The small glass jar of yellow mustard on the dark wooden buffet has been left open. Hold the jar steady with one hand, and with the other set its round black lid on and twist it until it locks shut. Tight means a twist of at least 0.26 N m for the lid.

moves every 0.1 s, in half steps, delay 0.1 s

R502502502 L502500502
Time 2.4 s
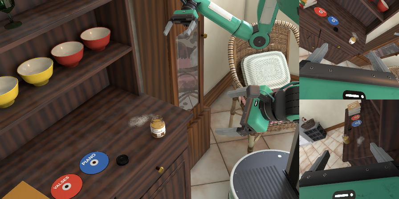C537 R515659578454539420419518555110e618687608 L538644418433550554540463584110e664643398

R502504502 L502504502
R502514502e500514500 L502514502e500514500
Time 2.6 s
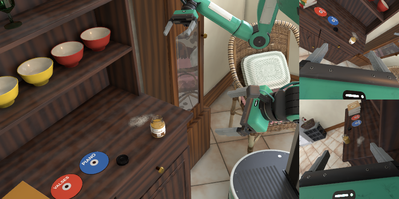C537 R515659578454539420419518555110e618687608 L538644418433550554540463584110e664643398

R502528502e500528500 L502526502e500528500
R502540502e500538500 L502538502e500538500
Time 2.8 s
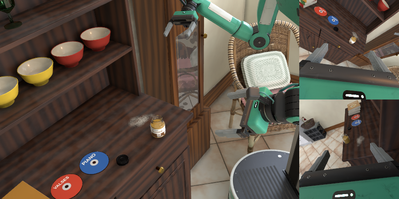C537 R515662578454539420419518555110e618688608 L538646418433550554540463584110e664644398

R502548502e504540500 L502548502e502542502
R502552502e506542499 L502552502e502546504
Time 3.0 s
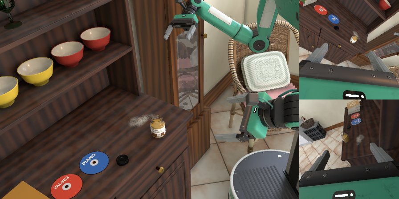C537 R515666578454539420419518555110e618692607 L538651418433550554540463584110e664648398

R502546502e504540500 L502544502e500542502
R502540500e500540500 L502538502e500538500
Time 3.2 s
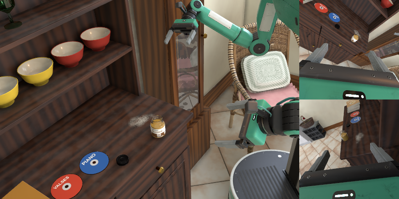C537 R515672578454539420419518555110e619697607 L538656418433550554540463584110e664653398

R502538500e498540500 L502538502e500538498
R502540502e498542500 L502540502e500540500
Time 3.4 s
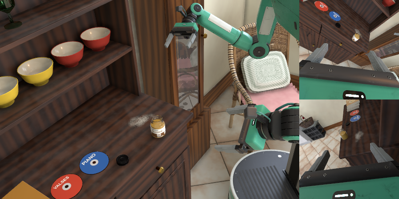C537 R515676578454539420419518555110e619701607 L538661418433550554540463584110e664657398

R502540502e500542500 L502540502e500542500
R502544502e500542500 L502544502e500542502
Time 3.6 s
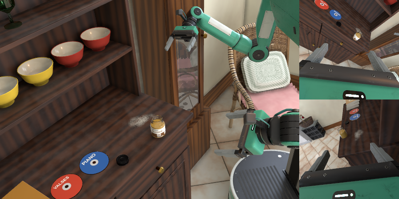C537 R515680578454539420419518555110e619705607 L538665418433550554540463584110e664661398

R502542502e500540500 L502542502e500542500
R502542502e500542500 L502542502e500542500
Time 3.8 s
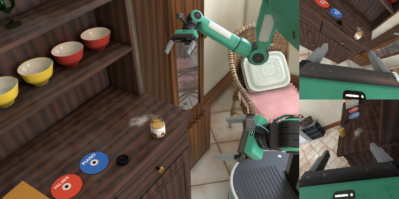C537 R515685578454539420419518555110e619710607 L538670418433550554540463584110e664666398

R502542502e500542500 L502540502e500540500
R502542502e500542500 L502540502e500540500
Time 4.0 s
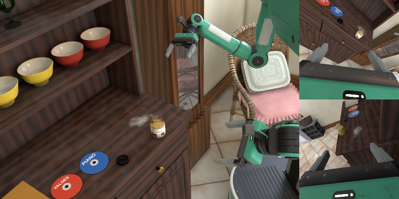C537 R515689578454539420419518555110e619714607 L538674418433550554540463584110e664671398

R502538502e498540500 L502536502e500538498
R502530502e492540501 L502530502e500536496
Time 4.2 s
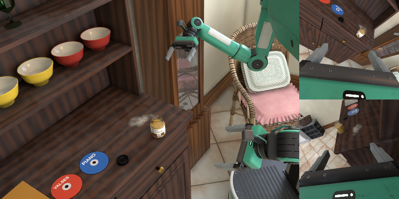C537 R515694578454539420419518555110e619719607 L538679418433550554540463584110e664675398

R502516502e492526501 L502516500e500524496
hold
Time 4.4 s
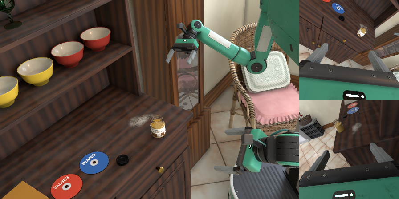C537 R515697578454539420419518555110e618723607 L538682418433550554540463584110e664679398

L502500502
R502504502
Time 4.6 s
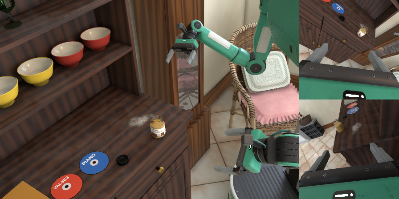C537 R515696578454539420419518555110e618724607 L538681418433550554540463584110e664680398

hold
hold
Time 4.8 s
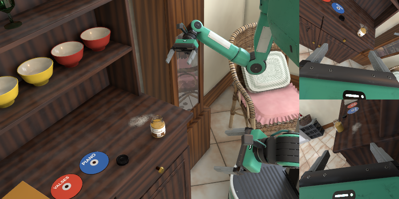C537 R515697578454539420419518555110e618724607 L538681418433550554540463584110e664680398

R496506480500500502500 L479508514496498496500
R490510459498498504500 L453514530491494491500
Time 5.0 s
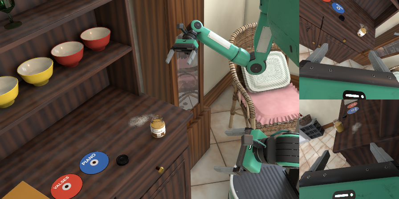C537 R515697578454539420419518555110e618724607 L538682418433551554540463584110e664680398

R485514441499498506500 L430520543489492485500
R482516433499498506500 L420524547486490483497e409466472
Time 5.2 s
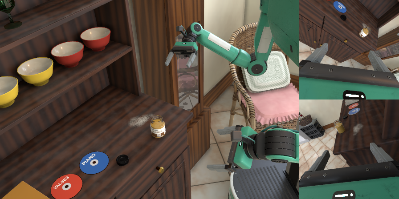C537 R513698572454538420418517555110e618725605 L531683422434556551536464586110e659677395

R483516427499498508500 L418524550486488483500e395488490
R483516429499498508500 L418524550486488483493e386514510
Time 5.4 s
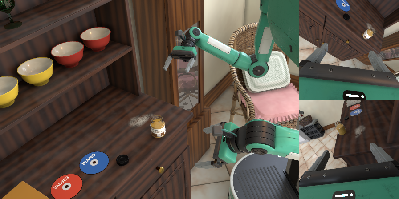C537 R511700564454537419417515554110e618724601 L522686427436563545530467589107e650673391

R483514429499498506500 L418526550484488483500
R483516427499498506500 L417526554484488483497
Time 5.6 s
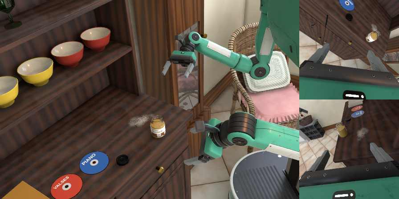C537 R509701556454535419416513553110e618724596 L513689432439569539524469592103e638674392

R483518427501498508500 L417528554484488483500
R485518429499498508500 L417528554484488483496
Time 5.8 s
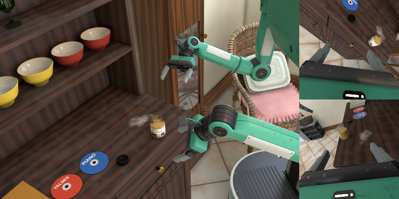C537 R507703548454534418416511552110e617724592 L503692437442575533518473594100e625677396

R485520429499496508500 L419528554484488483500
R483522429499496506500e492494481 L418530552484488483497
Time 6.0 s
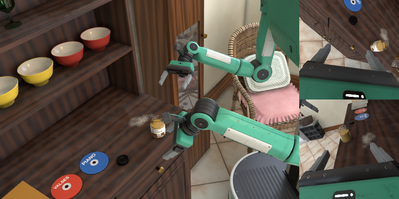C537 R505705540453532417415509552110e617723587 L494695443446580526513477597096e612680402

R482522429499498506500e488496497 L418534552484488483500
R482524431499498508500e483500512 L418536552484486483496
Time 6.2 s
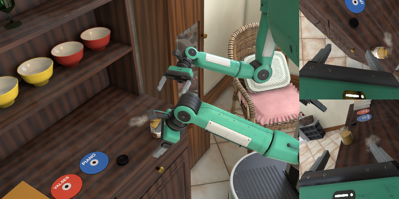C537 R503707531454531417414507550110e616723585 L485698448450585519507482598093e600680408

R482526433499498508500e482498502 L420540549485486485500
R480528436499498508500e483494488 L422542545485488485500
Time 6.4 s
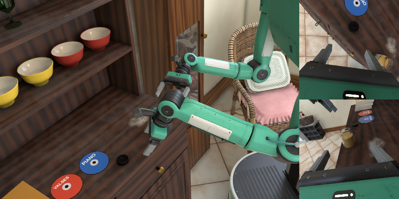C537 R501710524454529416413504550110e615723586 L476702453455589512501487599089e589680417

R481530442499498506500e476496502 L431544538485490487500
R481530449499500506500e473498511 L441546532485490489500
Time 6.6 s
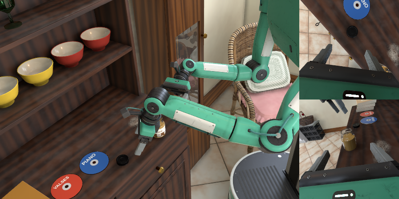C537 R498713517453527416413502549110e613722584 L467707458460591506496492600089e579678425

R487526465500500504500 L456540522489492491500
R492518479500500504500 L473528514493494493500
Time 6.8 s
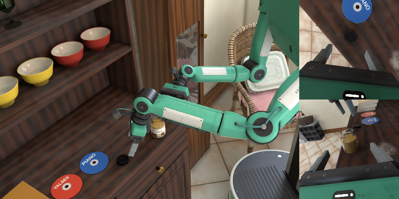C537 R496716511453526416413501549110e610722586 L461712460464593500493498600089e571676433

R497510488 L489516507
L498506502498498500500
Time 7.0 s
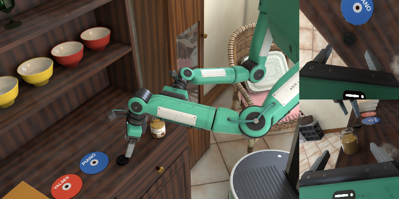C537 R495718509453526416413500549110e609721585 L459715461466594497491500600089e567674438

hold
hold
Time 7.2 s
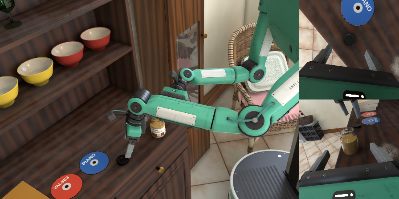C537 R495718509453526416413500549110e609721585 L458715461466594497490500600089e567674439

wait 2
L502502502
R504502502
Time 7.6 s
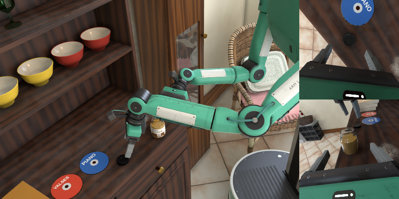C537 R495718509453526416413500549110e609721585 L458715461466594497490500600089e567674439

hold
R502500502
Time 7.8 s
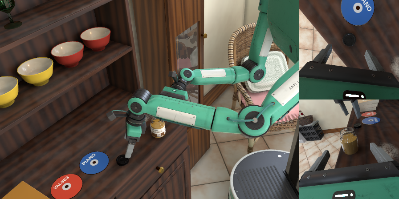C537 R495718509453526416413500549110e609721585 L458715461466594497490500600089e567674439

L502500502
hold
R497504492 L498508502
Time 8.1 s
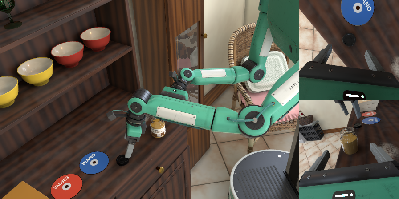C537 R495718509453526416413500549110e609721585 L458715461466594497490500600089e567674439

R490512479 L492522501
R481518464e469490495 L484536499
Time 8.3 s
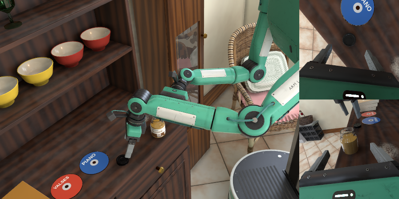C537 R495718509453526416413500549110e608721584 L458716462466594497490500600089e567674440

R474520452e454488504 L480546498
R472520452500500500492e452486502 L480548500
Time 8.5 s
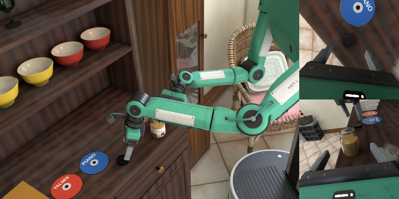C537 R493720505453526416413500549110e606720583 L456719461466594497490500600089e566674442

R476518454e452486500 L482546500
R480514462500500500496e460486500 L488538499
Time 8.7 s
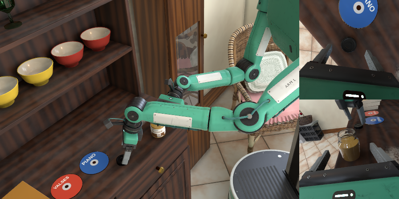C537 R489722499453526416413500549102e600719584 L454725461466594497490500600089e564674445

R485510471 L492530501
R490506483500500500460 L496518500500500502460
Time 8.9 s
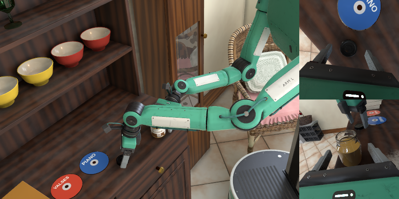C537 R487724495453526416413500549098e596717584 L452729461466594497490500600089e563674448

R497502492500500500460 L498508500500500500460
R502502498500500500460 L500504500500500500460
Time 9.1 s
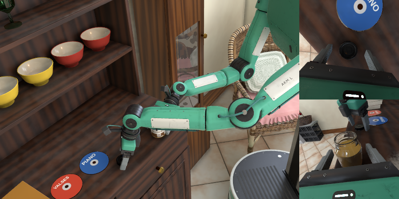C537 R485724492453526416413500549077e594716582 L451731461466594497490500600078e562674449

R502500502500500500460 L502500502500500500460
R502500502500500500490 L504500500500500500490
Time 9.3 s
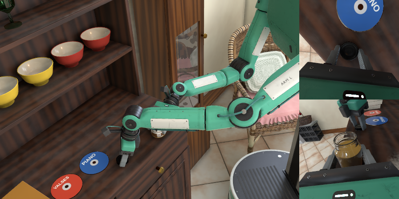C537 R485725492453526416413500549059e594716582 L451732461466594497490500600049e562673450

R502500500500500500490 L502500500500500500490
R502500500500500500490 L502500502500500502490
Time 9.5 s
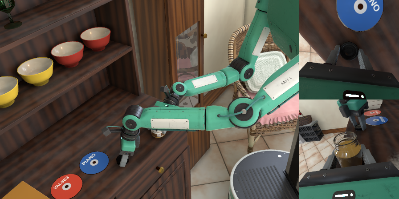C537 R485725492453526416413500549059e594716582 L451732461466594497490500600049e562673450

hold
L502500500
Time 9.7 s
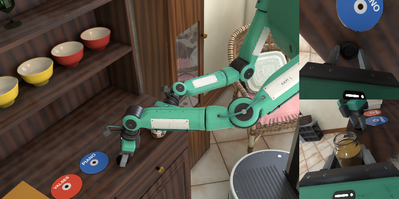C537 R485725492453526416413500549059e594716582 L451732461466594497490500600049e562674449

hold
hold
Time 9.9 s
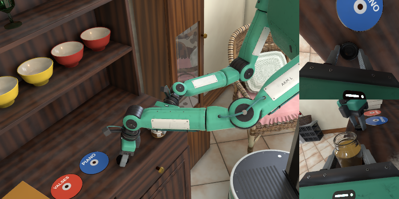C537 R485725492453526416413500549059e594716582 L451732461465594497490500600049e562674449

hold
L504472502498494500500
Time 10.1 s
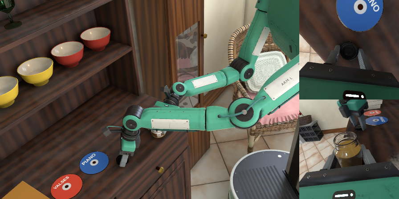C537 R485725492453526416413500549059e594716582 L451732461466594497490500600049e562674449

L509444505498488500500
L517426512500484500500
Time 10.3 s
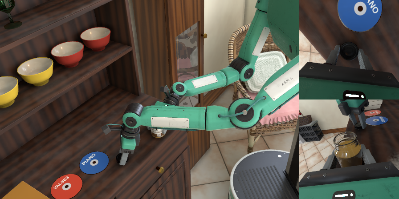C537 R485725492453526416413500549059e594716582 L451728461465594495487500599049e562673449

L526420524502482498500e505496486
L537422535500480498500e507504489
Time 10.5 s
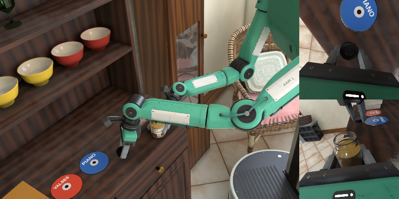C537 R485725492453526416413500549059e594716582 L453720463466594493481500598049e563673446

L548430546500480500500e506500481
R502500502 L559448555500480500500e508496477
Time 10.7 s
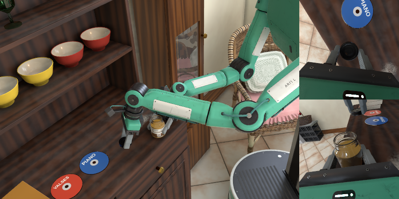C537 R485725492453526416413500549059e594716582 L458711467466594491474500597049e564673444

L566462560500480498500e509500487
L570476566500480498500e505496488
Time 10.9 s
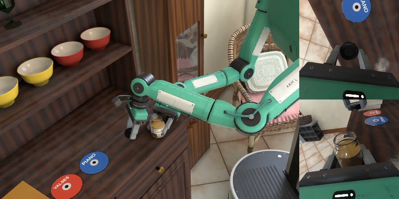C537 R485725492453526416413500549059e594716582 L464706473467594488467500594049e565673441

L572484568500480498500e500486482
L572492568500480498500e497482484
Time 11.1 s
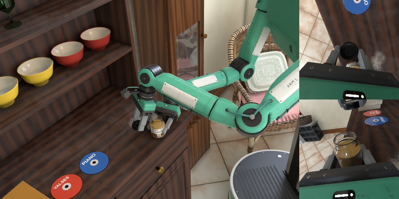C537 R485725492453526416413500549059e594716582 L471703480468594486459500591049e566673440

L570500568500480498500e491478491
L568504562500480498500e492482497
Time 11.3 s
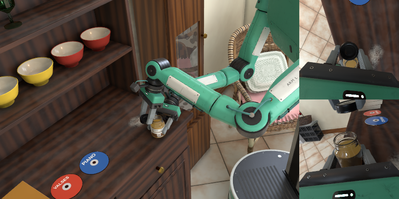C537 R485725492453526416413500549059e594716582 L479703487469594483453500588049e566671438

L561508557502482498500e492486503
L546508544502488500500e492486503
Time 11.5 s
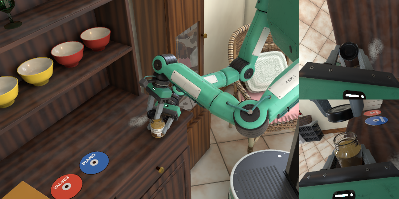C537 R485725492453526416413500549059e594716582 L486703494471594481447500585049e565669437

L533506531500492500500e494492505
L520504516
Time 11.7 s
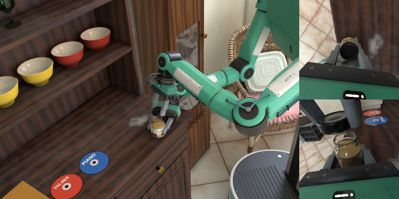C537 R485725492453526416413500549059e594716582 L490704498471594480443500582049e564667437

hold
hold
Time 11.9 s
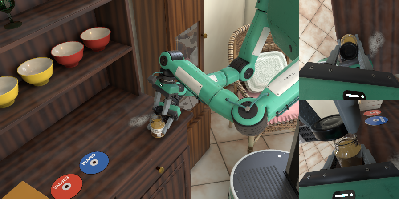C537 R485725492453526416413500549059e594716582 L491704499472594480442500582049e564667438

hold
L489506493
L479514486
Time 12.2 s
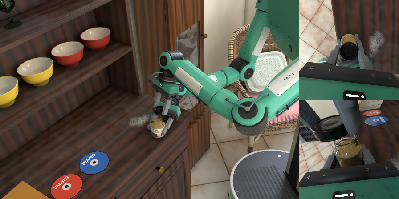C537 R485725492453526416413500549059e594716582 L491704499472594480442500582049e564667438

L481520486
L489522491
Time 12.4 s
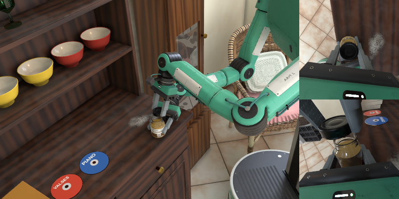C537 R485725492453526416413500549059e594716582 L489706498472594480442500582049e564667438

L496522496
L500522498
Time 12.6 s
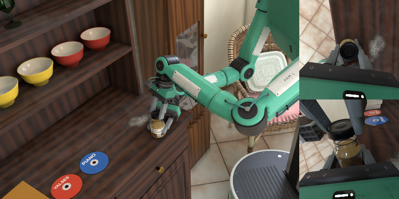C537 R485725492453526416413500549059e594716582 L487708496472594480442500582049e564668438

L502520500
L502518500
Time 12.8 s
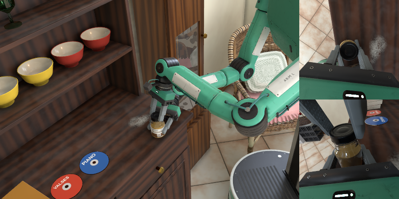C537 R485725492453526416413500549059e594716582 L487710496472594480442500582049e564669438

L502510502
hold
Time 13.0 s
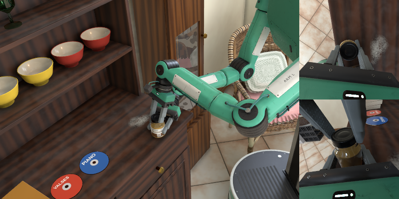C537 R485725492453526416413500549059e594716582 L487712496472594480442500582049e565669438

hold
L502504500500500500519
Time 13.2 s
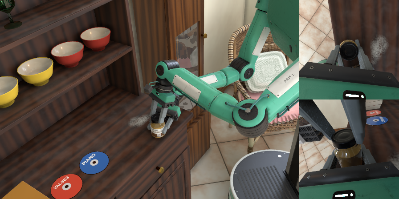C537 R485725492453526416413500549059e594716582 L487712496472594480442500582049e565669438

hold
hold
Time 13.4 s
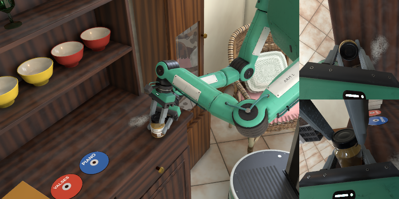C537 R485725492453526416413500549059e594716582 L487713496472594480442500582066e565669438

L502498502
L502498502505496493500
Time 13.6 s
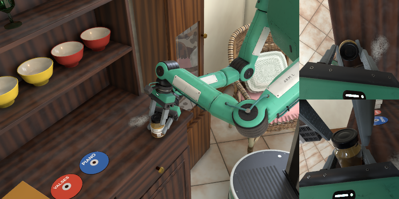C537 R485725492453526416413500549059e594716582 L487713496472594480442500582068e565670438

L500498502513488485500
L500498502516484478500
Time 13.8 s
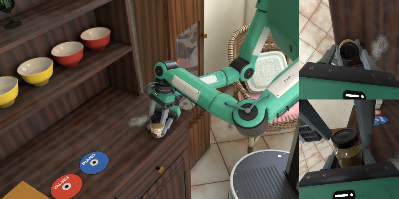C537 R485725492453526416413500549059e594716582 L487713496476595482440500580068e565670439

L502500502520484476500
L504502504520484478500
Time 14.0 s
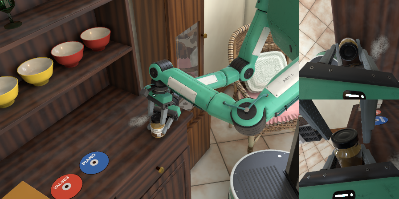C537 R485725492453526416413500549059e594716582 L487712496485598488435500576068e564669440

L506504503520482478500
L504502504519470484500
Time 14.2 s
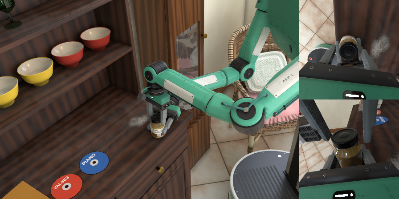C537 R485725492453526416413500549059e594716582 L487713496496600497429500571068e563670442

L502500504509452493500
L502500502502430498500
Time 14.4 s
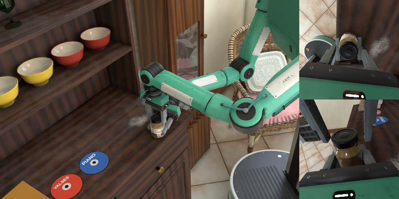C537 R485725492453526416413500549059e594716582 L487713497499600501422499562068e563671443

L502502502500410500500
L502502500500410500500
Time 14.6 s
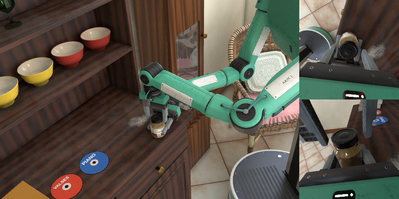C537 R485725492453526416413500549059e594716582 L487713497500600501407499537068e563672444

L502500500498426500500
L502500500498452500500
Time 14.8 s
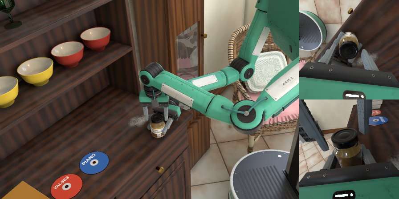C537 R485725492453526416413500549059e594716582 L487713497500600501400499505068e564674445

L502500502500478500500
hold
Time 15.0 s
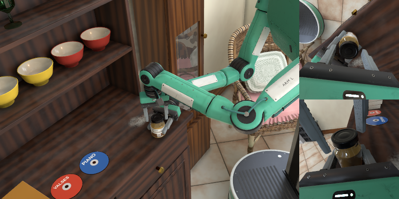C537 R485725492453526416413500549059e594716582 L487713497499600500400499490068e564675446

hold
L502500500500502500460
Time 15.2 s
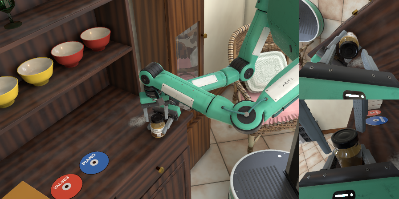C537 R485725492453526416413500549059e594716582 L487713497500600501401500489068e564675446

L502500500500502500460
L502500500500500500460
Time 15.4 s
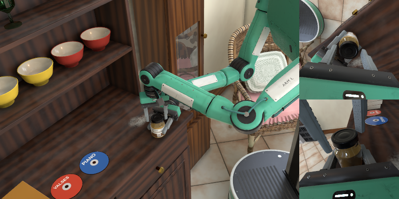C537 R485725492453526416413500549059e594716582 L487713497500600501401500490054e564675446

L502502500500500502490
L502502502498516502490
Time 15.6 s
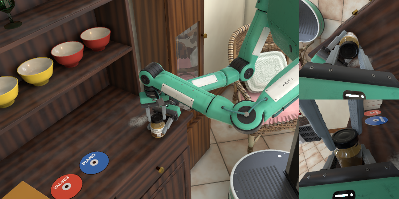C537 R485725492453526416413500549059e594716582 L487713497500600501401500489050e564675446

L502502502498544500490
L500502500500572500500
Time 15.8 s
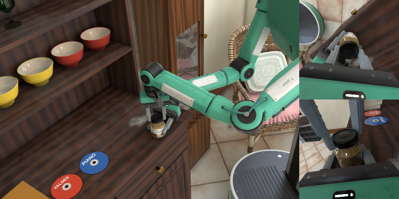C537 R485725492453526416413500549059e594716582 L487713497499600500400499499050e564675446

L502502500500592502500e493484489
L502502502500604502500
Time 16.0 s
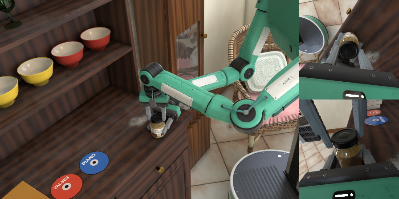C537 R485725492453526416413500549059e594716582 L487713497500600501404500528050e564673445

L500502502500608502500
L500502502500610502500
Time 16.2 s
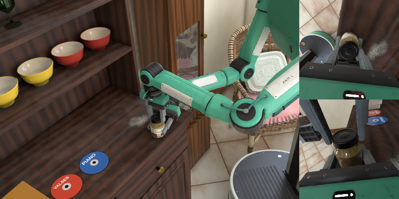C537 R485725492453526416413500549059e594716582 L488713497500600500423500564050e563671443

L500502502500608502500
L500502502500608502500
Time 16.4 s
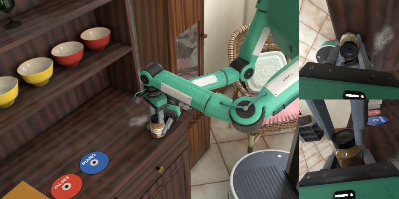C537 R485725492453526416413500549059e594716582 L488713497500600500455500589050e562668442

L500502502500608502500
L500502502502608502500e495486494
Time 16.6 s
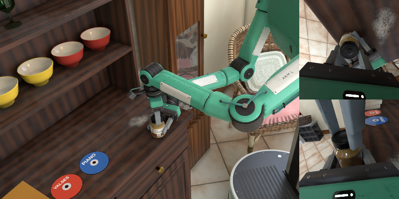C537 R485725492453526416413500549059e594716582 L488713497500600500493500600050e562666441

L500502502502608502500
L500502504500608502500
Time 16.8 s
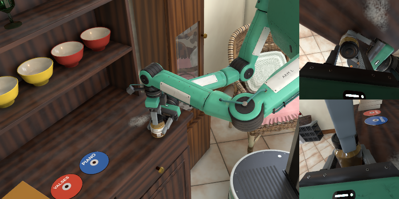C537 R485725492453526416413500549059e594716582 L487713496500600500534500594050e561664440

L500502504500606502500
L500502504502606500500
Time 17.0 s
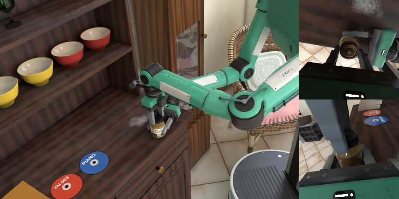C537 R485725492453526416413500549059e594716582 L487713496500600500568501574050e561662439

L500502504502610500500
L502502504502610502500
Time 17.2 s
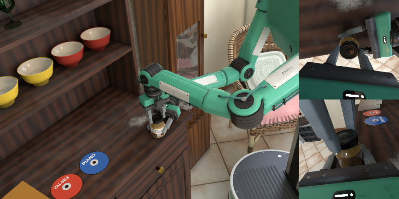C537 R485725492453526416413500549059e594716582 L487713496500600500591500541050e560660438

L502502504502608502500
L502502504500608500500
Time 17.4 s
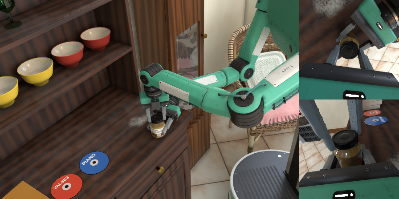C537 R485725492453526416413500549059e594716582 L487713496499600500600501501050e560658437

L502502504500608500500e496490500
L502502504502608500500
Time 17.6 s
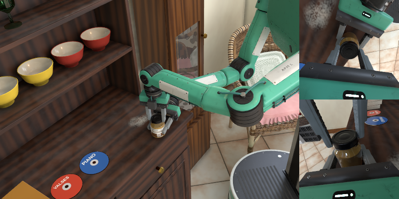C537 R485725492453526416413500549059e594716582 L487713496499600500592501462050e559656437

L502502504502608500500
L502502504500608500500
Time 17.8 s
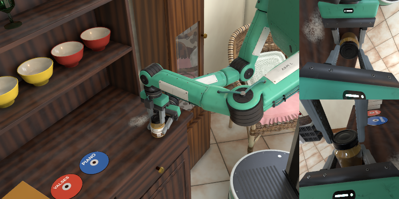C537 R485725492453526416413500549059e594716582 L487713496499600500570501428050e559655436

L502502504500608500500
L504502504500598500500
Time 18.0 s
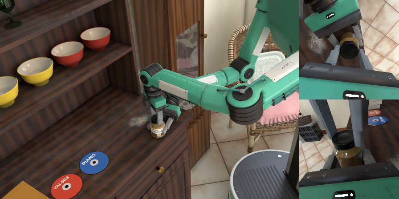C537 R485725492453526416413500549059e594716582 L487713497499600500536500407050e558653436

L504502502500580500500
L504502502500554500500
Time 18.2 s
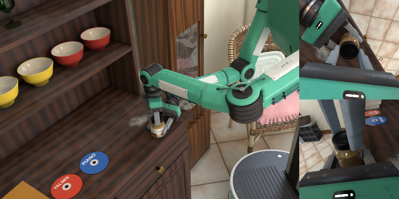C537 R485725492452526416413500550058e595716582 L487713497499600500504500400050e558651436

R502500500500496500490 L502502502500526500500
R502500500500496500490
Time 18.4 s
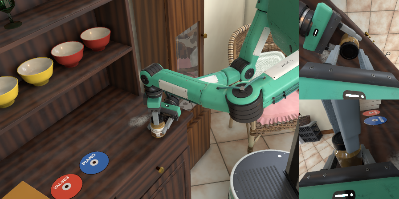C537 R485725492452526416413500550058e595716582 L488713497499600500489500401050e558651436

R502500500500496502490
L500502502500504500500
hold
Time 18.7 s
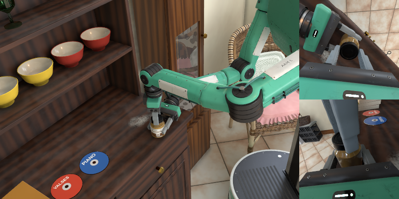C537 R485725492452526416414500550058e595716582 L487713497499600500488500401049e558651436

R504500500
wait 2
R504500500500496500522 L502502502500504500517
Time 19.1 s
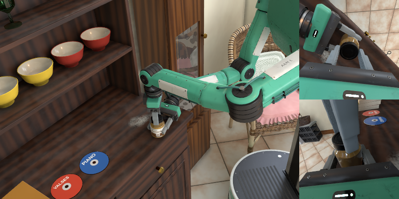C537 R485725492452526416414500550058e595716582 L487713497499600500488500401049e558651436

hold
hold
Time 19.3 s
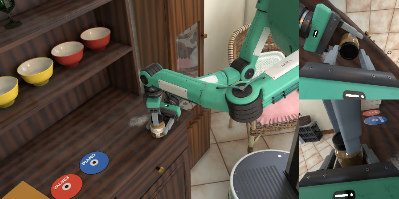C537 R485725492452526416413500549080e594716582 L487714497499600500486500401066e558651436

hold
R509498511500498502517 L504486500
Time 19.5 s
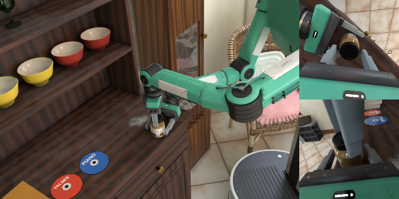C537 R485725492453526416413500549080e594716582 L487714497500600500486500401066e558651436

R519492530 L506460499500500502500
R529484550500500500513 L516438499501500508516
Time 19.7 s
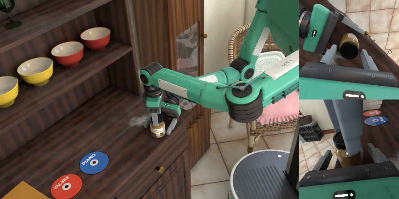C537 R486724494453526416413500548097e595716583 L488712497499600500486500401066e558650436

R536476563 L532428497502500518500e522478450
R540472567 L546434496503500528517e534488437
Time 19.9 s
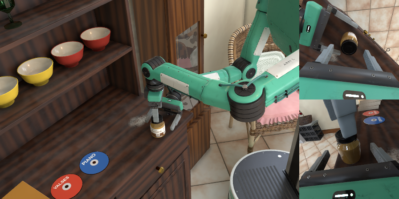C537 R490722500453526416413500549110e598718586 L490704497495600501486500401082e559647433

R540468569 L554446495505500532500e542490432
R538468565 L558462495505500530512
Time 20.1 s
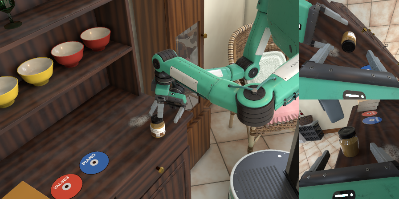C537 R494719507453526416413500549110e603721591 L495697496483599502486499401098e562646426

R534468559 L562472492505500528500
R526472548 L558482495502500520500
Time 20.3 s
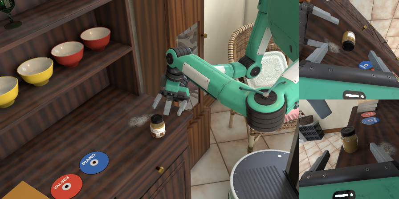C537 R498715514453526416413500549110e607722596 L501693495472596503486499401110e567645418

R519478532 L546488496501500510500
R512488521 L530496497
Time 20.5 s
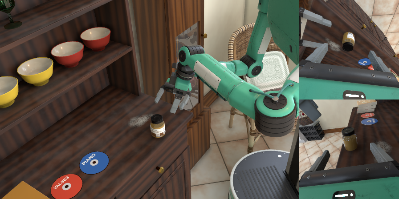C537 R500712519453526416413500549110e609723599 L507691495466594504486499401110e572645413

R505496510 L514500499
L504500500500500500500
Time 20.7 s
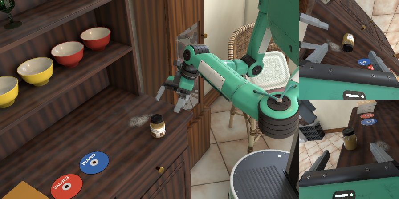C537 R501711521453526416413500549110e610723601 L510691494465594504486499401110e574644411

hold
hold
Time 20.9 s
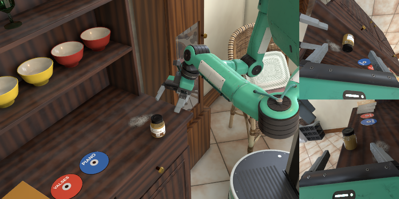C537 R501711521453526416413500549110e610723601 L510691494465594504486499401110e574644411

hold
hold
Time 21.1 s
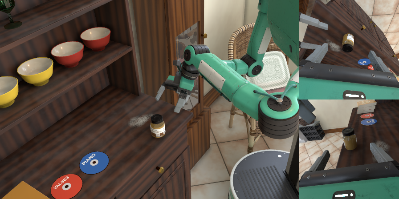C537 R501711521453526416413500549110e610723601 L510691494465594504486499401110e574644411

hold
hold
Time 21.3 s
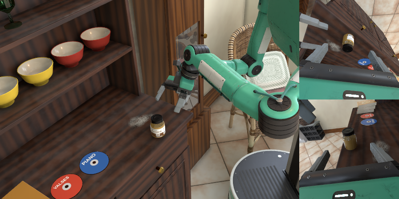C537 R501711521453526416413500549110e610723601 L510691494465594504486499401110e574644411

hold
hold
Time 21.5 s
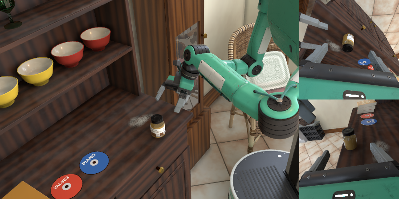C537 R501711521453526416413500549110e610723601 L510691494465594504486499401110e574644411

done
